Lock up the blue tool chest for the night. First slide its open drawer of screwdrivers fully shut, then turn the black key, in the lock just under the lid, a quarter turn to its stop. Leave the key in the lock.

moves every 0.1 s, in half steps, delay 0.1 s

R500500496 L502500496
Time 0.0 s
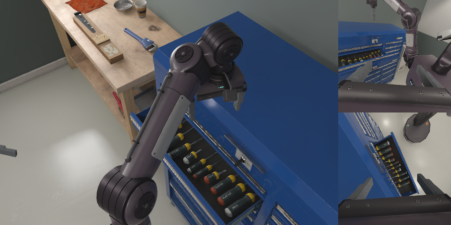C550 R521654379500600500403500476110e473637314 L395659340595529490492491401110e300695295

Re505500498
Re511496490
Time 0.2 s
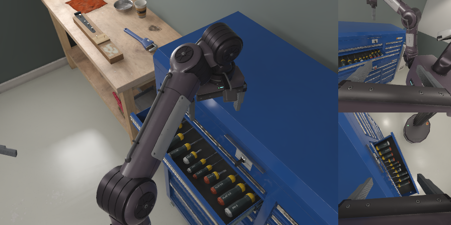C550 R521654379500600500403500476110e473637314 L395659341595529489492491401110e300695295

R502498496e516494485 L500498496
R502498496500500500460e517494483
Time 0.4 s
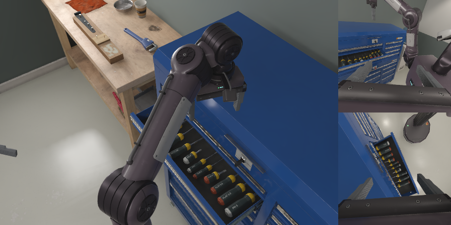C550 R521654379500600500403500476110e474637313 L395659341595529489492491401110e300695295

R503500499495496496460e507500499
R505502503490490489460
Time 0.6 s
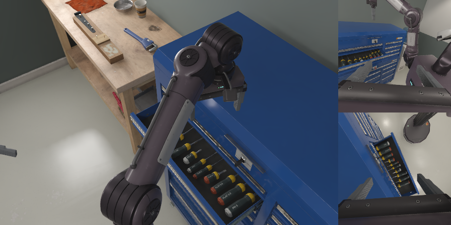C550 R521654378501600499403500475110e476636310 L395659340595529489492491401110e300695295

R508504506484488482500
R507504508477486478460
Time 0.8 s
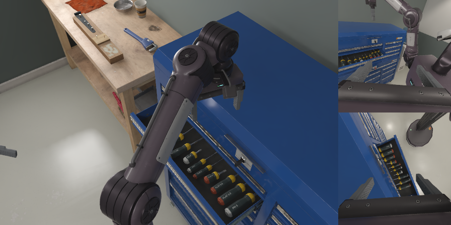C550 R522654379506600495404504471097e475636312 L395659340595529490492491401110e300695295

R507502508475484477460
R509502504475486477460
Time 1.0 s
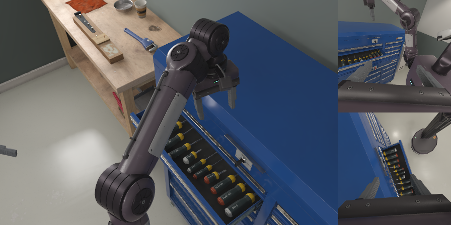C550 R523655381516598486407510465070e472638317 L395659341595529489492491401110e300695295

R513500501474486475460
R513498501473488477460
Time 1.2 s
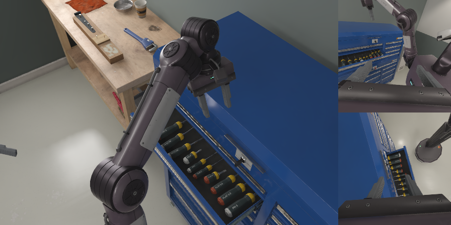C550 R524655382525594478410514459044e468640321 L395659341595529489492491401110e300695295

R512496503473488477463
R511498505473488477500
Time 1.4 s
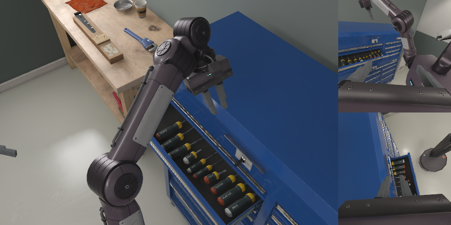C550 R525655382535589470413518453015e465643326 L395659340595529489492491401110e300695295

R511496505472490476500
R511494505471490477500
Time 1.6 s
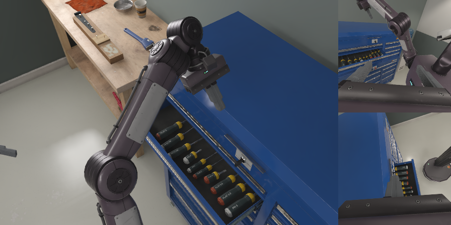C550 R526655383544581463418521447000e461646330 L395659340595529490492491401110e300695295

R510494507473490478500
R510492507473492478500
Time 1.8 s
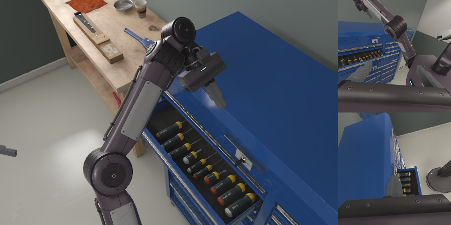C550 R527654384553573456422521442000e459650335 L395659341595529490492491401110e300695295

R508490506471492477500e486538535
R507490508471492477500
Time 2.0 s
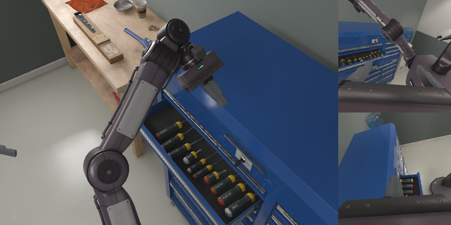C550 R528653385560563450425521437000e456654339 L395659340595529489492491401110e300695295

R507490510471492477500
R506490511471490477500
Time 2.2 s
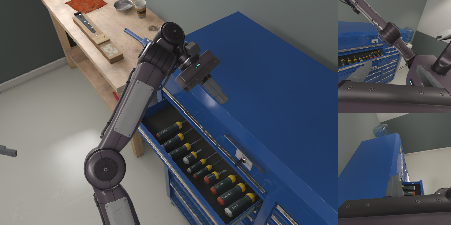C550 R529652387566551446429520433000e454658342 L395659340595529489492491401110e300695295

R503490512470490479500
R500490513470492479500
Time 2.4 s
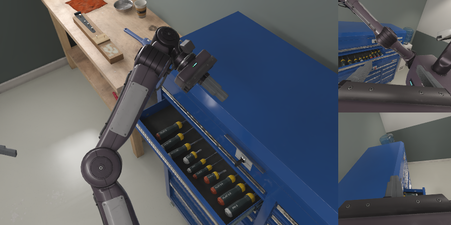C550 R529651388572539443434518428000e452663346 L395659340595529489492491401110e300695295

R499490515469492481500
R497490516469492481500
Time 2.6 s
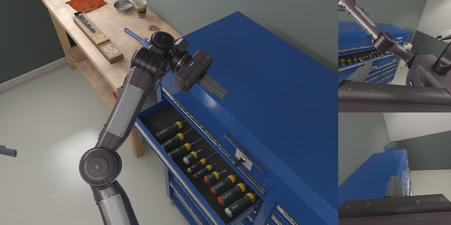C550 R529650391577526442437515424000e449669349 L395659341595529489492491401110e300695295

R497492516469492481500
R494494517468490483500e493552523
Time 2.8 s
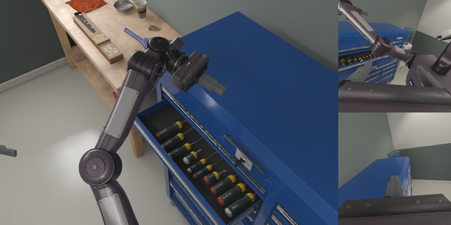C550 R528649393580514442440510420000e448674352 L395659340595529489492491401110e300695295

R491496520467490485500e495552520
R488498521467490485500e495558520
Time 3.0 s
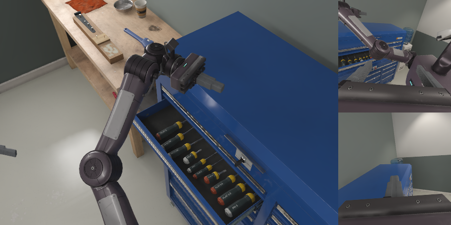C550 R527648395583501444444503417000e446680354 L395659341595529490492491401110e300695295

R485502522467490485500e494564517
R483504523467490487500e493570514
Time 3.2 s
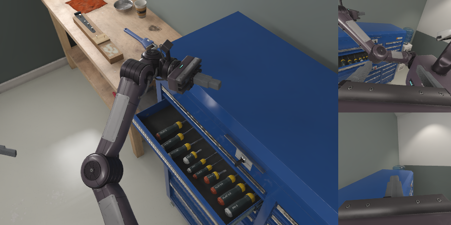C550 R526648398585489448447496415000e445687356 L395659340595529489492491401110e300695295

R477508525466490488500
R473514525467490491500
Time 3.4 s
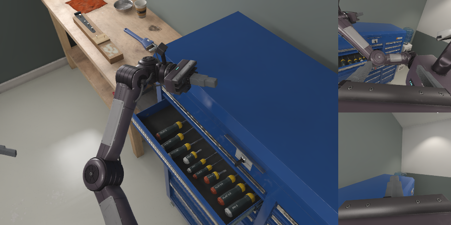C550 R523649401586479453450487414000e444695358 L395659340595529489492491401110e300695295

R467520524466488493500
R463526522467484495500
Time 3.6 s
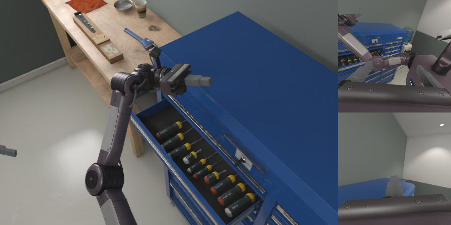C550 R520651404587470460453478415000e443704358 L395659341595529489492491401110e300695295

R458534524469482496500
R456538523469482496500
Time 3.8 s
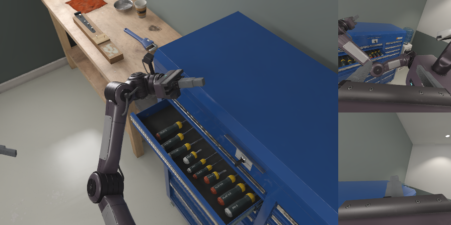C550 R515655408589464470458467415000e442714357 L395659341595529489492491401110e300695295

R455542525470480499500
R453546524471476502500e494570475
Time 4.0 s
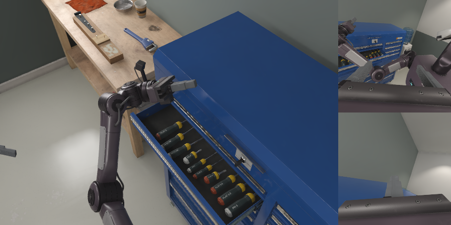C550 R510659411590460482464457417000e440724355 L395659340595529489492491401110e300695295

R452550522472476502500e506566478
R454554523474476503500e505558476
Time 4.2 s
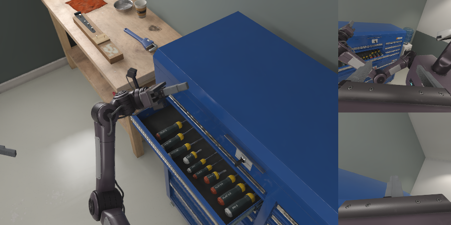C550 R504664414591459495472448419000e439732352 L395659340595529489492491401110e300695295

R456554523473474505500e501552474
R455556521473474505500e497548470
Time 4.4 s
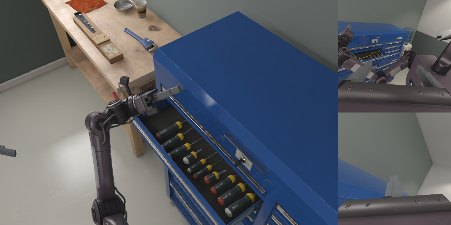C550 R498671417592461508481440423000e440740349 L395659340595529489492491401110e300695295

R454556518474474503500e499546469
R456554519474474503500e510542474
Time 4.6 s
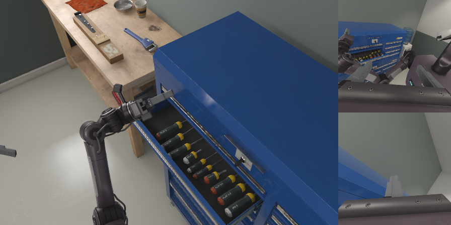C550 R493677419591464521489432428000e440746345 L395659340595529489492491401110e300695295

R457556517474474503500e516540479
R457556517474474503500e515536478
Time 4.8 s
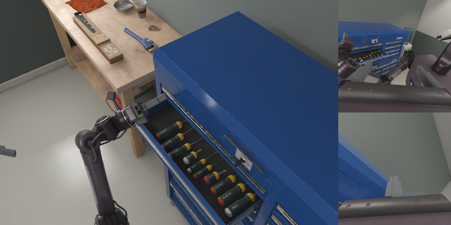C550 R487683421588467534497425434000e441751342 L395659340595529489492491401110e300695295

R459558516474474503500e515532478
R458558514474474503500e515530478
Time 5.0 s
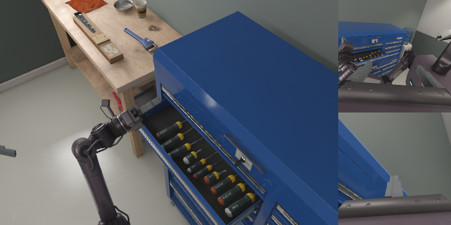C550 R482690423584472546504418443000e443756339 L395659340595529489492491401110e300695295

R459558512472474502500e510528478
R460558510472476502500e510524478
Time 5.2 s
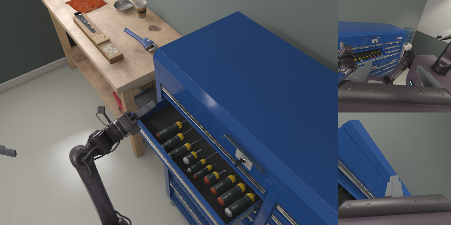C550 R477696425579478557510413452000e445759337 L395659340595529489492491401110e300695295

R461560508472476502500e513522482
R463562507472476502500e515522483
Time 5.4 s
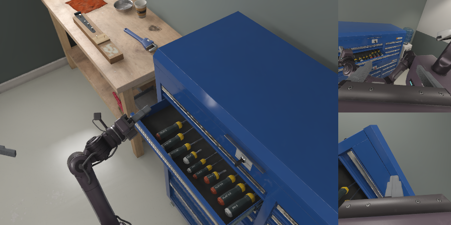C550 R472703426574485566515408463000e446762334 L395659340595529489492491401110e300695295

R465564508472476502500e515520483
R465566508471476502500e514516484
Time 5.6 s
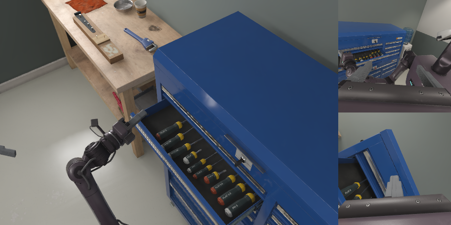C550 R467710427567493574518405474000e448765332 L395659340595529489492491401110e300695295

R468568507471476502500e509514485
R471572506471478502500e509512486
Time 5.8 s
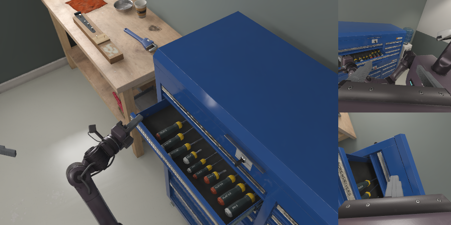C550 R463718428560502580520403487000e450767330 L395659340595529489492491401110e300695295

R471578506470480503500e510510489
R472584507470480503500e509510491
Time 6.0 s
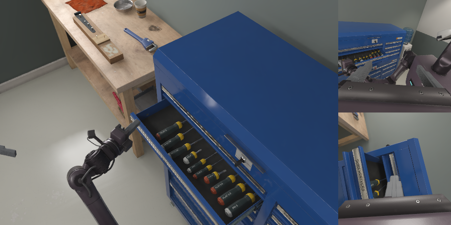C550 R460726429554512584521402500000e451769328 L395659340595529489492491401110e300695295

R481590509470482503500e506510487
R486592511471486504500e508510488
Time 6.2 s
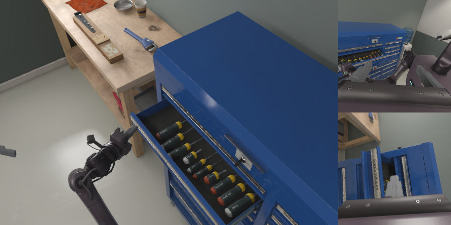C550 R456736430547522585522403513000e452770326 L395659340595529490492491401110e300695295

R495576511474488503500
R508546511479490503500
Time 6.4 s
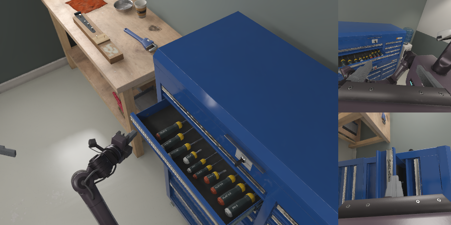C550 R455746432543532585522406524000e453771325 L395659340595529490492491401110e300695295

R510520507485494504500
R505504503
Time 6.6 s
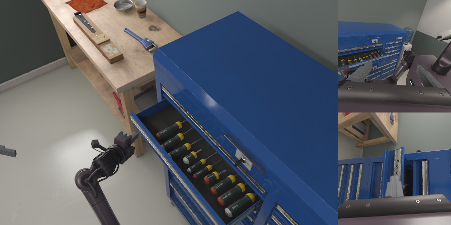C550 R456750433539538583522408532000e453772325 L395659340595529489492491401110e300695295

hold
hold
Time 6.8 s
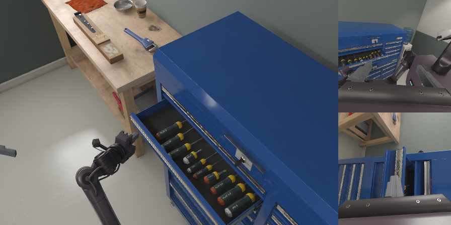C550 R456750433539540583522408534000e452771325 L395659340595529489492491401110e300695295

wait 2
R504498497
R506498496
R506498496
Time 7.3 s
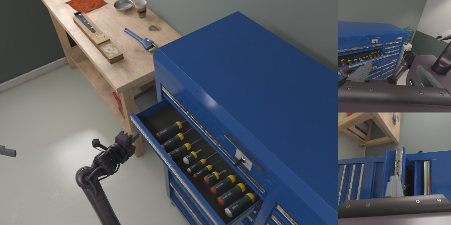C550 R456750433539540583522408533000e452771325 L395659340595529489492491401110e300695295

hold
R504498497
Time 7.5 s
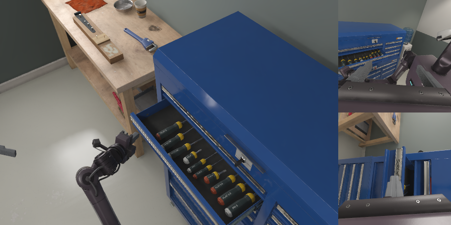C550 R456750433539540583522408533000e452771325 L395659340595529489492491401110e300695295

hold
R505498498498500499500
R520500509495498496500
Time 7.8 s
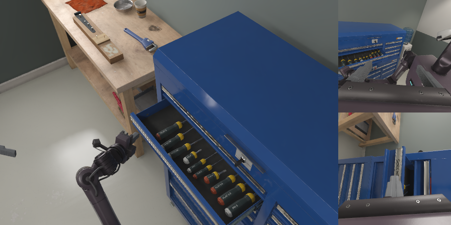C550 R456750433539540583522408534000e452771325 L395659340595529489492491401110e300695295

R536500521493498492500e496490514
R554500532488498488500e489484519
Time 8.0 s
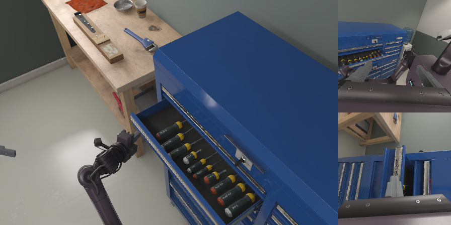C550 R459750435539541582520409536000e453771326 L395659340595529490492491401110e300695295

R564502539485498484500
R574502546484498482500
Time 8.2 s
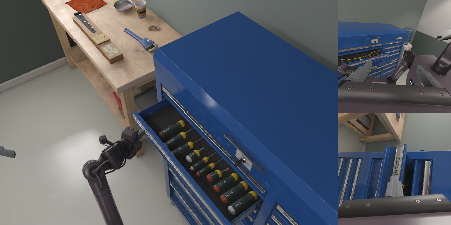C550 R464750438541543581515410541000e451769328 L394659340595529490492491401110e300695295

R576504549483498481500
R575504548483496481500
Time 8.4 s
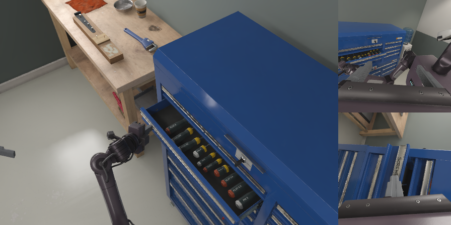C550 R472750443543545578508412546000e454767332 L395659340595529490492491401110e300695295

R570504544483496481500
R564502539484496482500
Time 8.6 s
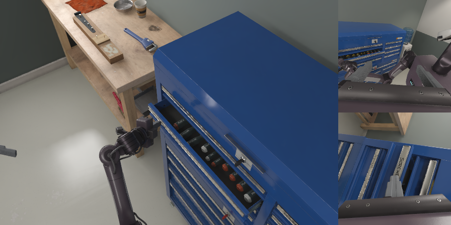C550 R480751449546547576501415552000e457765337 L395659340595529489492491401110e300695295

R555500533486496482500
R545500526489496486500
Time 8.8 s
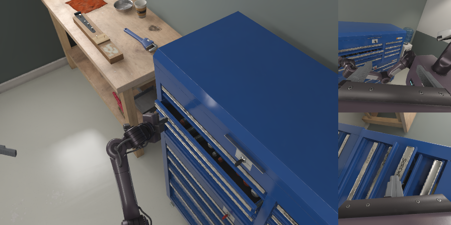C550 R486751453548548574494418557000e460762341 L395659341595529490492491401110e300695295

R537498520491496491500
R532498517493498492500
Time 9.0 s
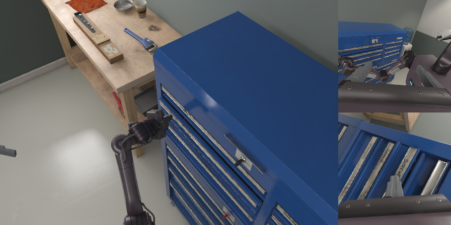C550 R490751456549548572489421560000e462761343 L395659340595529490492491401110e300695295

R527498513494498493500e517488515
R515500505e514494509
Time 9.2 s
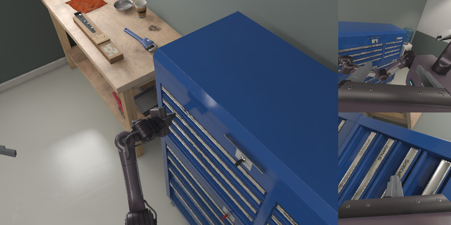C550 R493751458550549571486423563000e464759345 L395659340595529490492491401110e300695295

hold
hold
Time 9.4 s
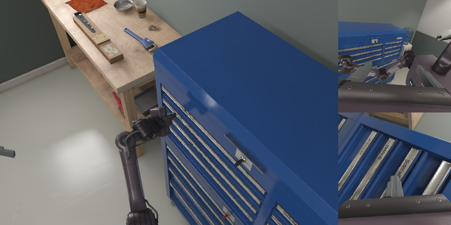C550 R493751458550549571485424563000e465759346 L394659340595529490492491401110e300695295

hold
R511494476502500492536
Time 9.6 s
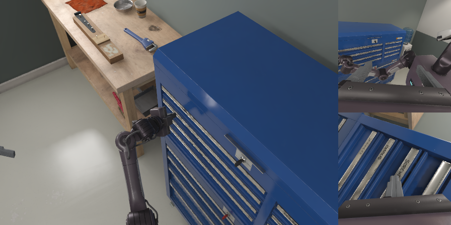C550 R493751458550549571485424563000e466759346 L394659340595529490492491401110e300695295

R511490448501498483500
R511488425499496478500
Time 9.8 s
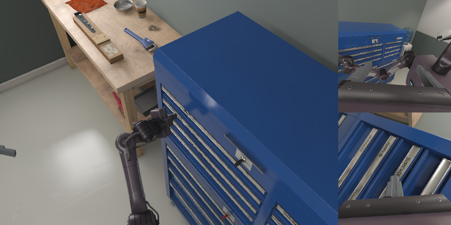C550 R495751455552547571482425563000e466760344 L395659341595529489492491401110e300695295

R513482416499496478500e513542453
R518482414499498478500e497540450
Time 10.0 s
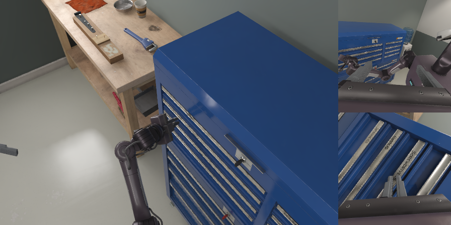C550 R496749447554543572474427563015e469765340 L396659341595529489492491401110e300695295

R524482416499498478500e483536446
R533484420498498477500e475532444 L500500500
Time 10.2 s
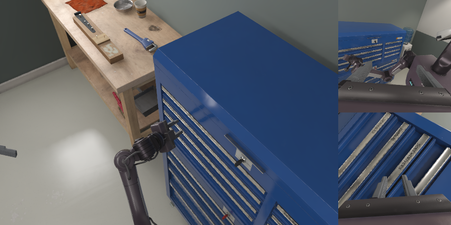C550 R499748438557538573467429562036e469770334 L395659340595529490492491401110e300695295

R540484424497500479500e473526445
R546486425496502480500e474522448
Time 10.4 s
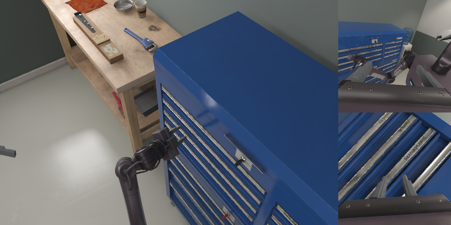C550 R502746429559534573460433563036e467773327 L395659340595529490492491401110e300695295

R550486426496502480500e478520448
R552488427494502480500e497520450
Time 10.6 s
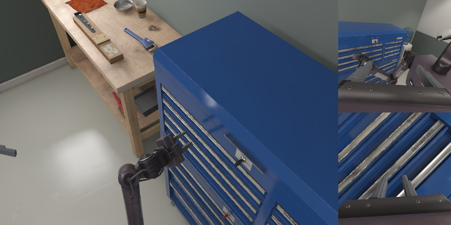C550 R507744422562530573456437564036e464776321 L395659341595529489492491401110e300695295

R554488428494502480500 L503498495
R555488431494504480500
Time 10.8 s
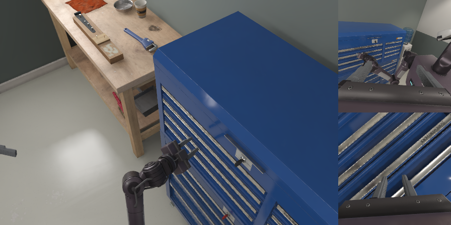C550 R513743414564527572451442565036e464778315 L395659340595529489492491401110e300695295

R555490431492504479500
R554492432490504478500
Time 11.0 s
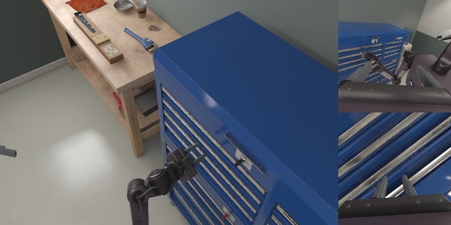C550 R519742406567523570448448567036e467781310 L395659340595529489492491401110e300695295

R556490433490506475500
R556484433488508474500
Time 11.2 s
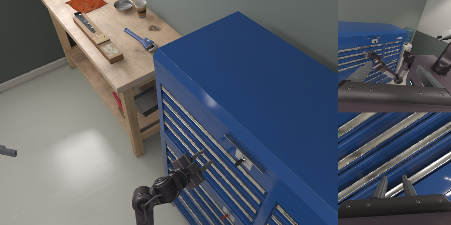C550 R525741399570520568444455570036e471782304 L395659340595529489492491401110e300695295

R556478433485508475500
R555472440481508474500e536502479
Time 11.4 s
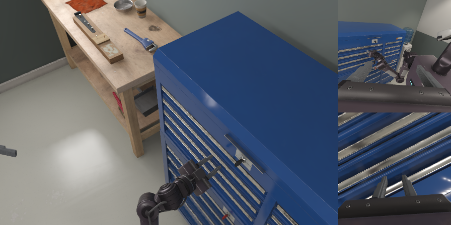C550 R531739392574516565442465574036e475783298 L395659340595529489492491401110e300695295

R554466446480510473500e535500496
R548460454481512475500e514498513
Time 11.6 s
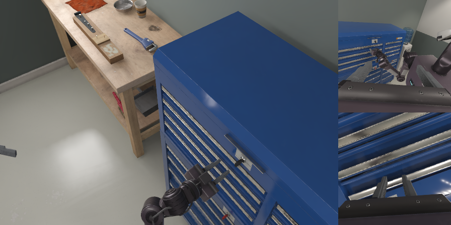C550 R537735386577513562442477578036e480783295 L395659340595529490492491401110e300695295

R541454464482510476500e488498525
R532454475487506481500e489498528
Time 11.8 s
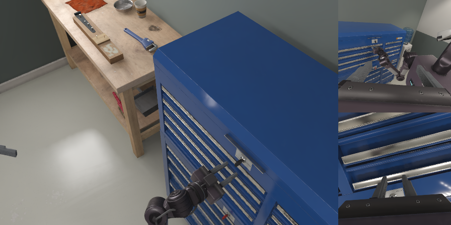C550 R542731381581510558443488581036e482783296 L395659340595529489492491401110e300695295

R522454482493504486500
R514454489499502488500
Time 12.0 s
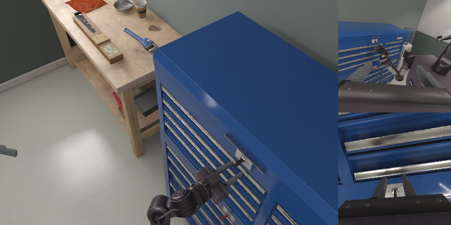C550 R545726379582507556444496583036e480783298 L395659341595529489492491401110e300695295

R508460497501498489500
R504466502502498492500
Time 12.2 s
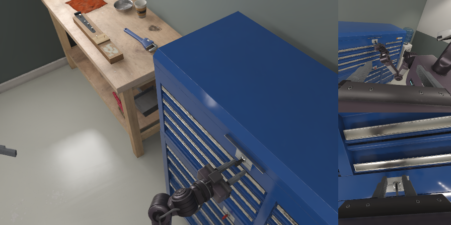C550 R546721378583503556444498583036e482783301 L395659340595529489492491401110e300695295

R498472504501500494500
R496482503
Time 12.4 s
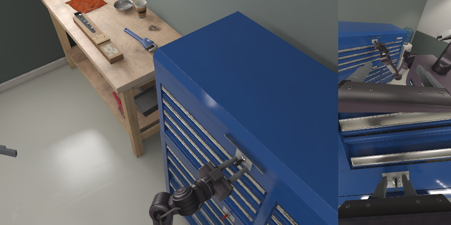C550 R547718379583501556444500583036e483782303 L395659340595529489492491401110e300695295

hold
hold
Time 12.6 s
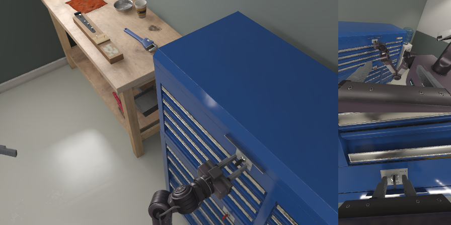C550 R546716379583500556444500583036e483782305 L395659341595529489492491401110e300695295

hold
hold
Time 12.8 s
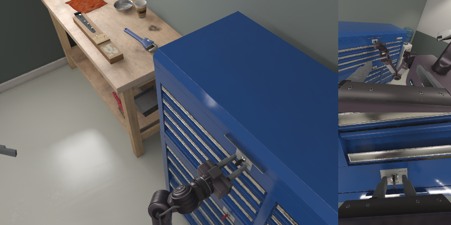C550 R546716379583500556444500583036e483782306 L395659341595529489492491401110e300695295

hold
hold
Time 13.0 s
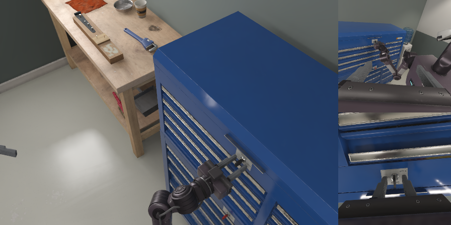C550 R546716379583500556444500583036e483782305 L395659340595529489492491401110e300695295

R499502497
hold
hold
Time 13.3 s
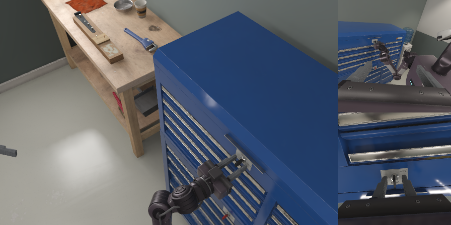C550 R546716379583500556444500583036e483782305 L395659340595529489492491401110e300695295

hold
R501498498500498500464
hold
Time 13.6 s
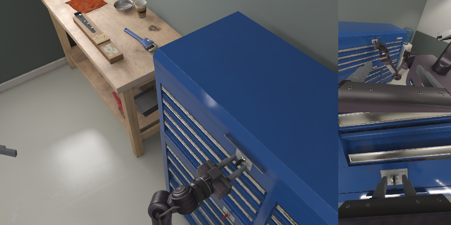C550 R546716379583500556444500583036e483782305 L395659340595529489492491401110e300695295

hold
hold
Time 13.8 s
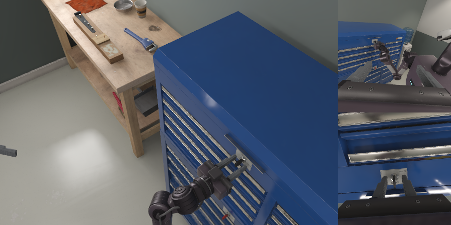C550 R546716379582500557443500582036e483782305 L395659340595529489492491401110e300695295

hold
hold
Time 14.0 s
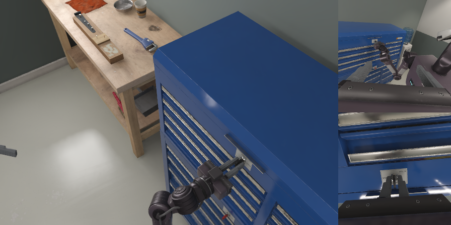C550 R546716379582500557443500582007e483782305 L395659340595529489492491401110e300695295

hold
hold
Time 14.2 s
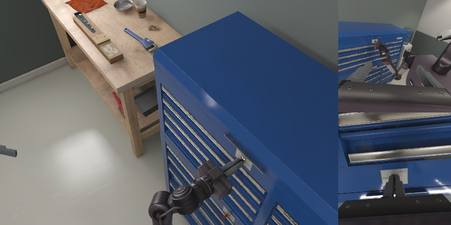C550 R546716379582500557443500582003e483782305 L395659340595529489492491401110e300695295

R499500497512500508500
R499500497532500522500
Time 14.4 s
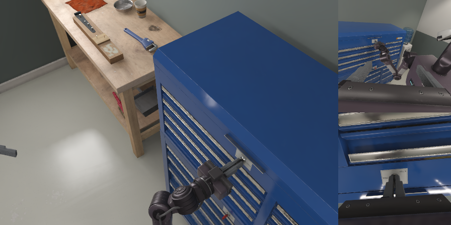C550 R546716379582500557443499582003e483782305 L395659340595529489492491401110e300695295

R499500497552500535500
R499500497570500548500e475500510
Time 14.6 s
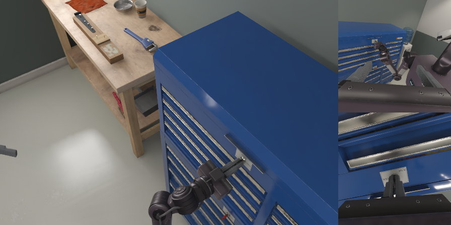C550 R546716379582500557444480581003e482782305 L395659340595529489492491401110e300695295

R501498498580500555500
R502500496586500558500
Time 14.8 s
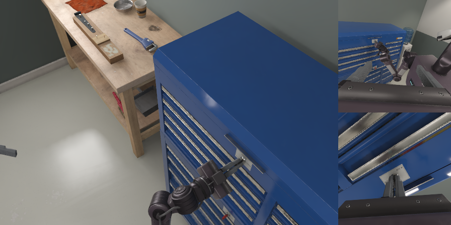C550 R546716379582500557451448570003e479782305 L395659340595529490492491401110e300695295

R502500496587500559500
R502500496586500558500e467496509
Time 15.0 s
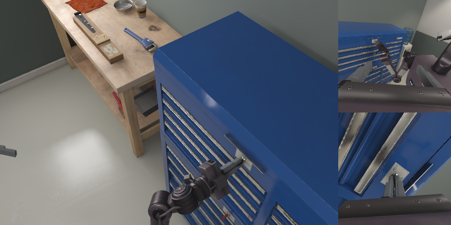C550 R546716379582500557466419548003e475782307 L395659340595529490492491401110e300695295

R502500496580500555500
R502500496574500550500
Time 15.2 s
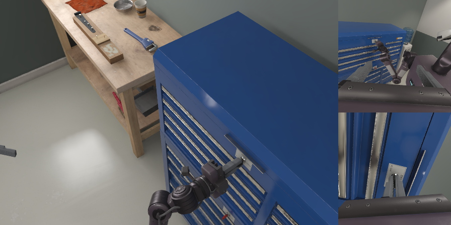C550 R546716380582500557486403520003e471782307 L395659340595529489492491401110e300695295

R502502496562500542500
R502502496546500533500
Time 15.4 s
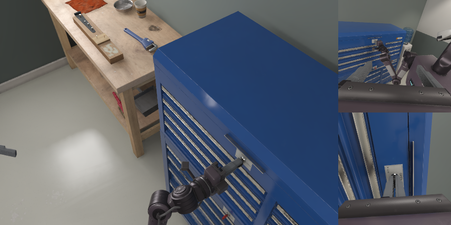C550 R546716380582500557504400494003e468781309 L395659340595529489492491401110e300695295

R502502496528500520500
R502502496512500508500
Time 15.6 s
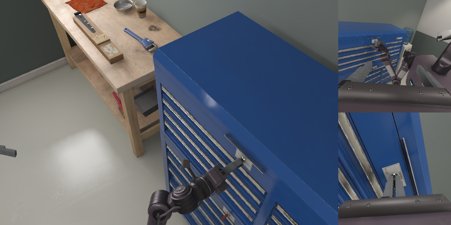C550 R546716380582500557514403479003e465781309 L395659340595529489492491401110e300695295

hold
hold
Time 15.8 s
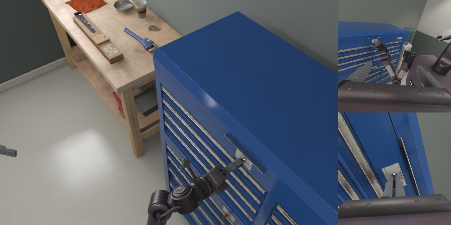C550 R546716379582500557516404477004e464780309 L395659340595529489492491401110e300695295

R502502496506500505500
R502502496512500508500
R502502496510500507500
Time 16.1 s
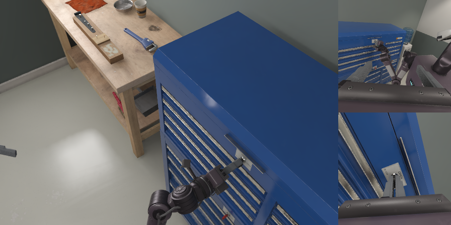C550 R546716379582500557517404476004e464780310 L395659340595529489492491401110e300695295

hold
hold
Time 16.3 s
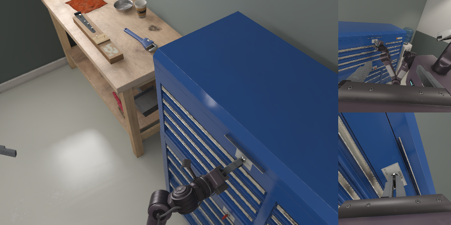C550 R546716379582500557518405474005e464780310 L395659340595529489492491401110e300695295

hold
R502502496504500502540
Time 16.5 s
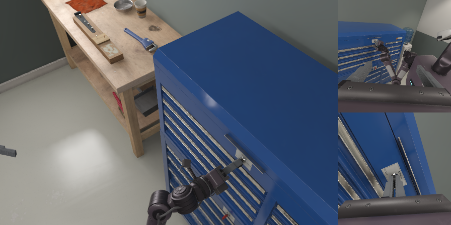C550 R546716379582500557519406473003e464780310 L395659340595529489492491401110e300695295

R502502496502500501540
R502502496499500502540
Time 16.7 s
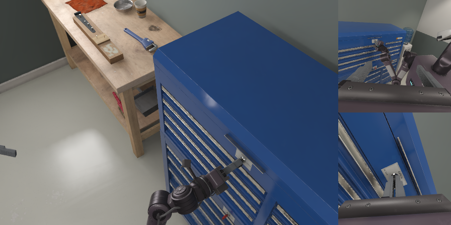C550 R546716379582500557519406472003e464780309 L395659340595529490492491401110e300695295

R502502496499500502540
R502502496500500500540
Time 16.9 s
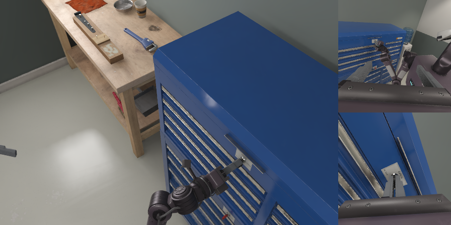C550 R546716379582500557520406472006e464780309 L395659340595529489492491401110e300695295

R502500496500500500537
hold
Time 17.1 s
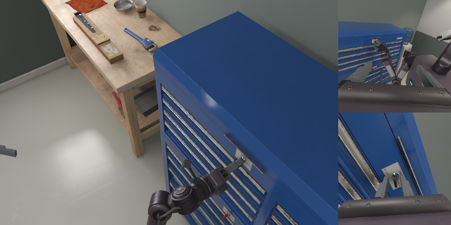C550 R546716379582500557520406472035e464781309 L395659340595529489492491401110e300695295

hold
hold
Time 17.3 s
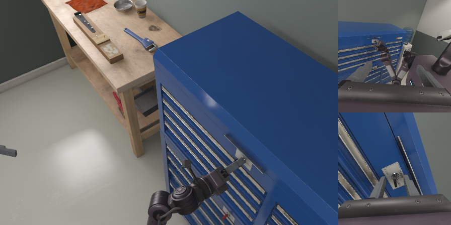C550 R546716379582500557520406472043e464780309 L395659340595529489492491401110e300695295

hold
R498498499
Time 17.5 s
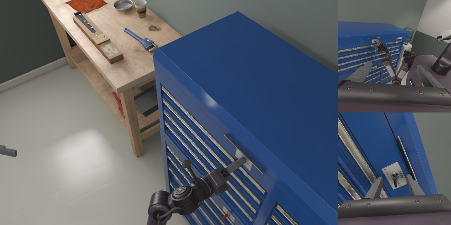C550 R546716379582500557520406472058e464780309 L395659340595529489492491401110e300695295

R486498507501498498500e499498497
R469500514501496498500e491498496
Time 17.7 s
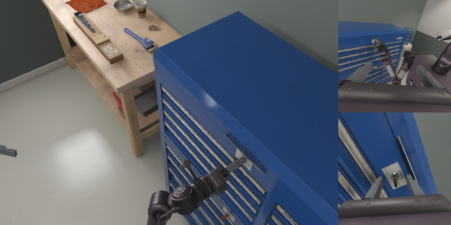C550 R546716379582500557520406472058e463780309 L395659340595529489492491401110e300695295

R452500522501494498500e488498497
R440496529501492498500e504500497
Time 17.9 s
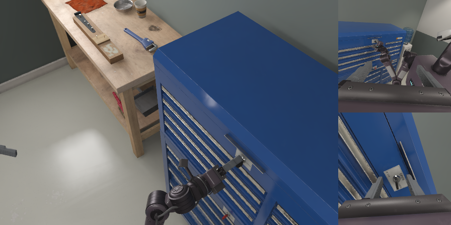C550 R542717381581500558520406472058e463780308 L395659340595529489492491401110e300695295

R436498532501492498500e502500496
R439500531503492499500e486496498
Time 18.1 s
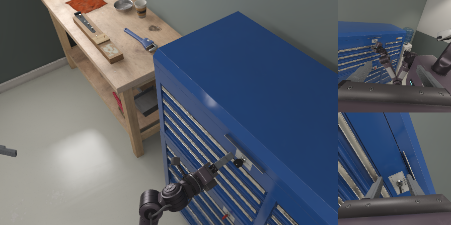C550 R535716385580499561520406472058e463781308 L395659340595529489492491401110e300695295

R451500524502492501500e484496501
R466498515e502500505
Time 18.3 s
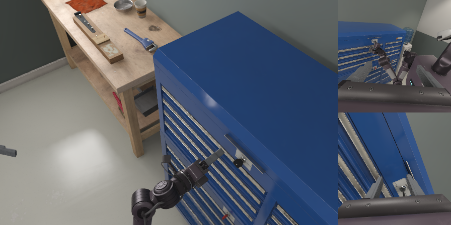C550 R528716388578498563520406472058e461780307 L395659340595529489492491401110e300695295

R486500507500498500500
hold
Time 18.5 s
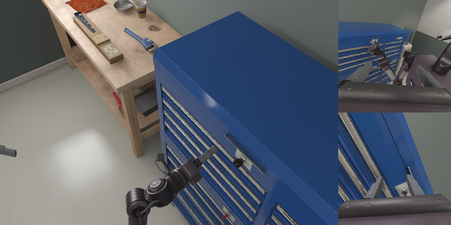C550 R524716390577498564521406472058e461780307 L395659340595529489492491401110e300695295

hold
hold
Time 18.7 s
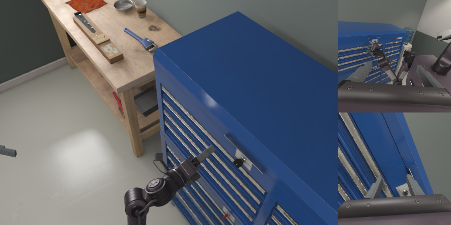C550 R524716391576498565521406472058e461780307 L395659340595529489492491401110e300695295

R501498498
hold
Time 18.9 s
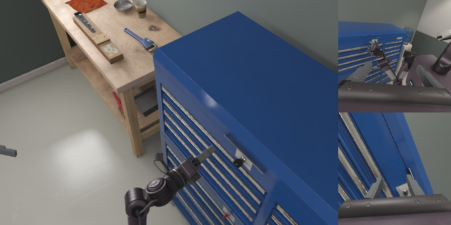C550 R524716391576498565521406472058e461780307 L395659340595529489492491401110e300695295

hold
hold
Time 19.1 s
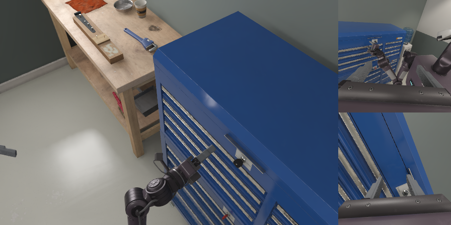C550 R524716391576498565521406472058e461780308 L395659340595529489492491401110e300695295

hold
hold
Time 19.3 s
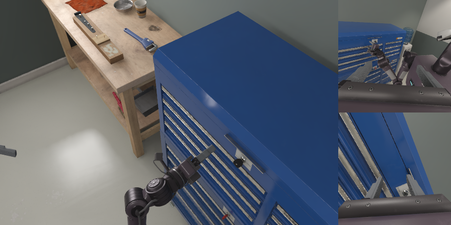C550 R524716391576498565521406472058e461780308 L395659340595529489492491401110e300695295

hold
hold
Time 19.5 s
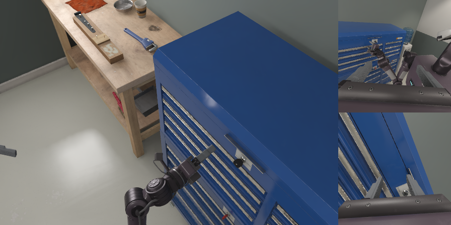C550 R524716391576498565521406472058e461780308 L395659340595529489492491401110e300695295

hold
hold
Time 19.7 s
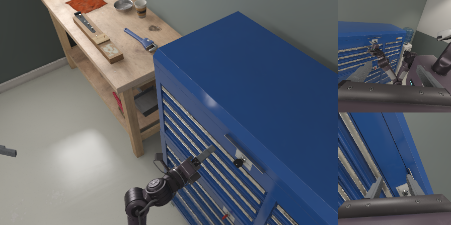C550 R524716391576498565521406472058e461780308 L395659340595529489492491401110e300695295

done
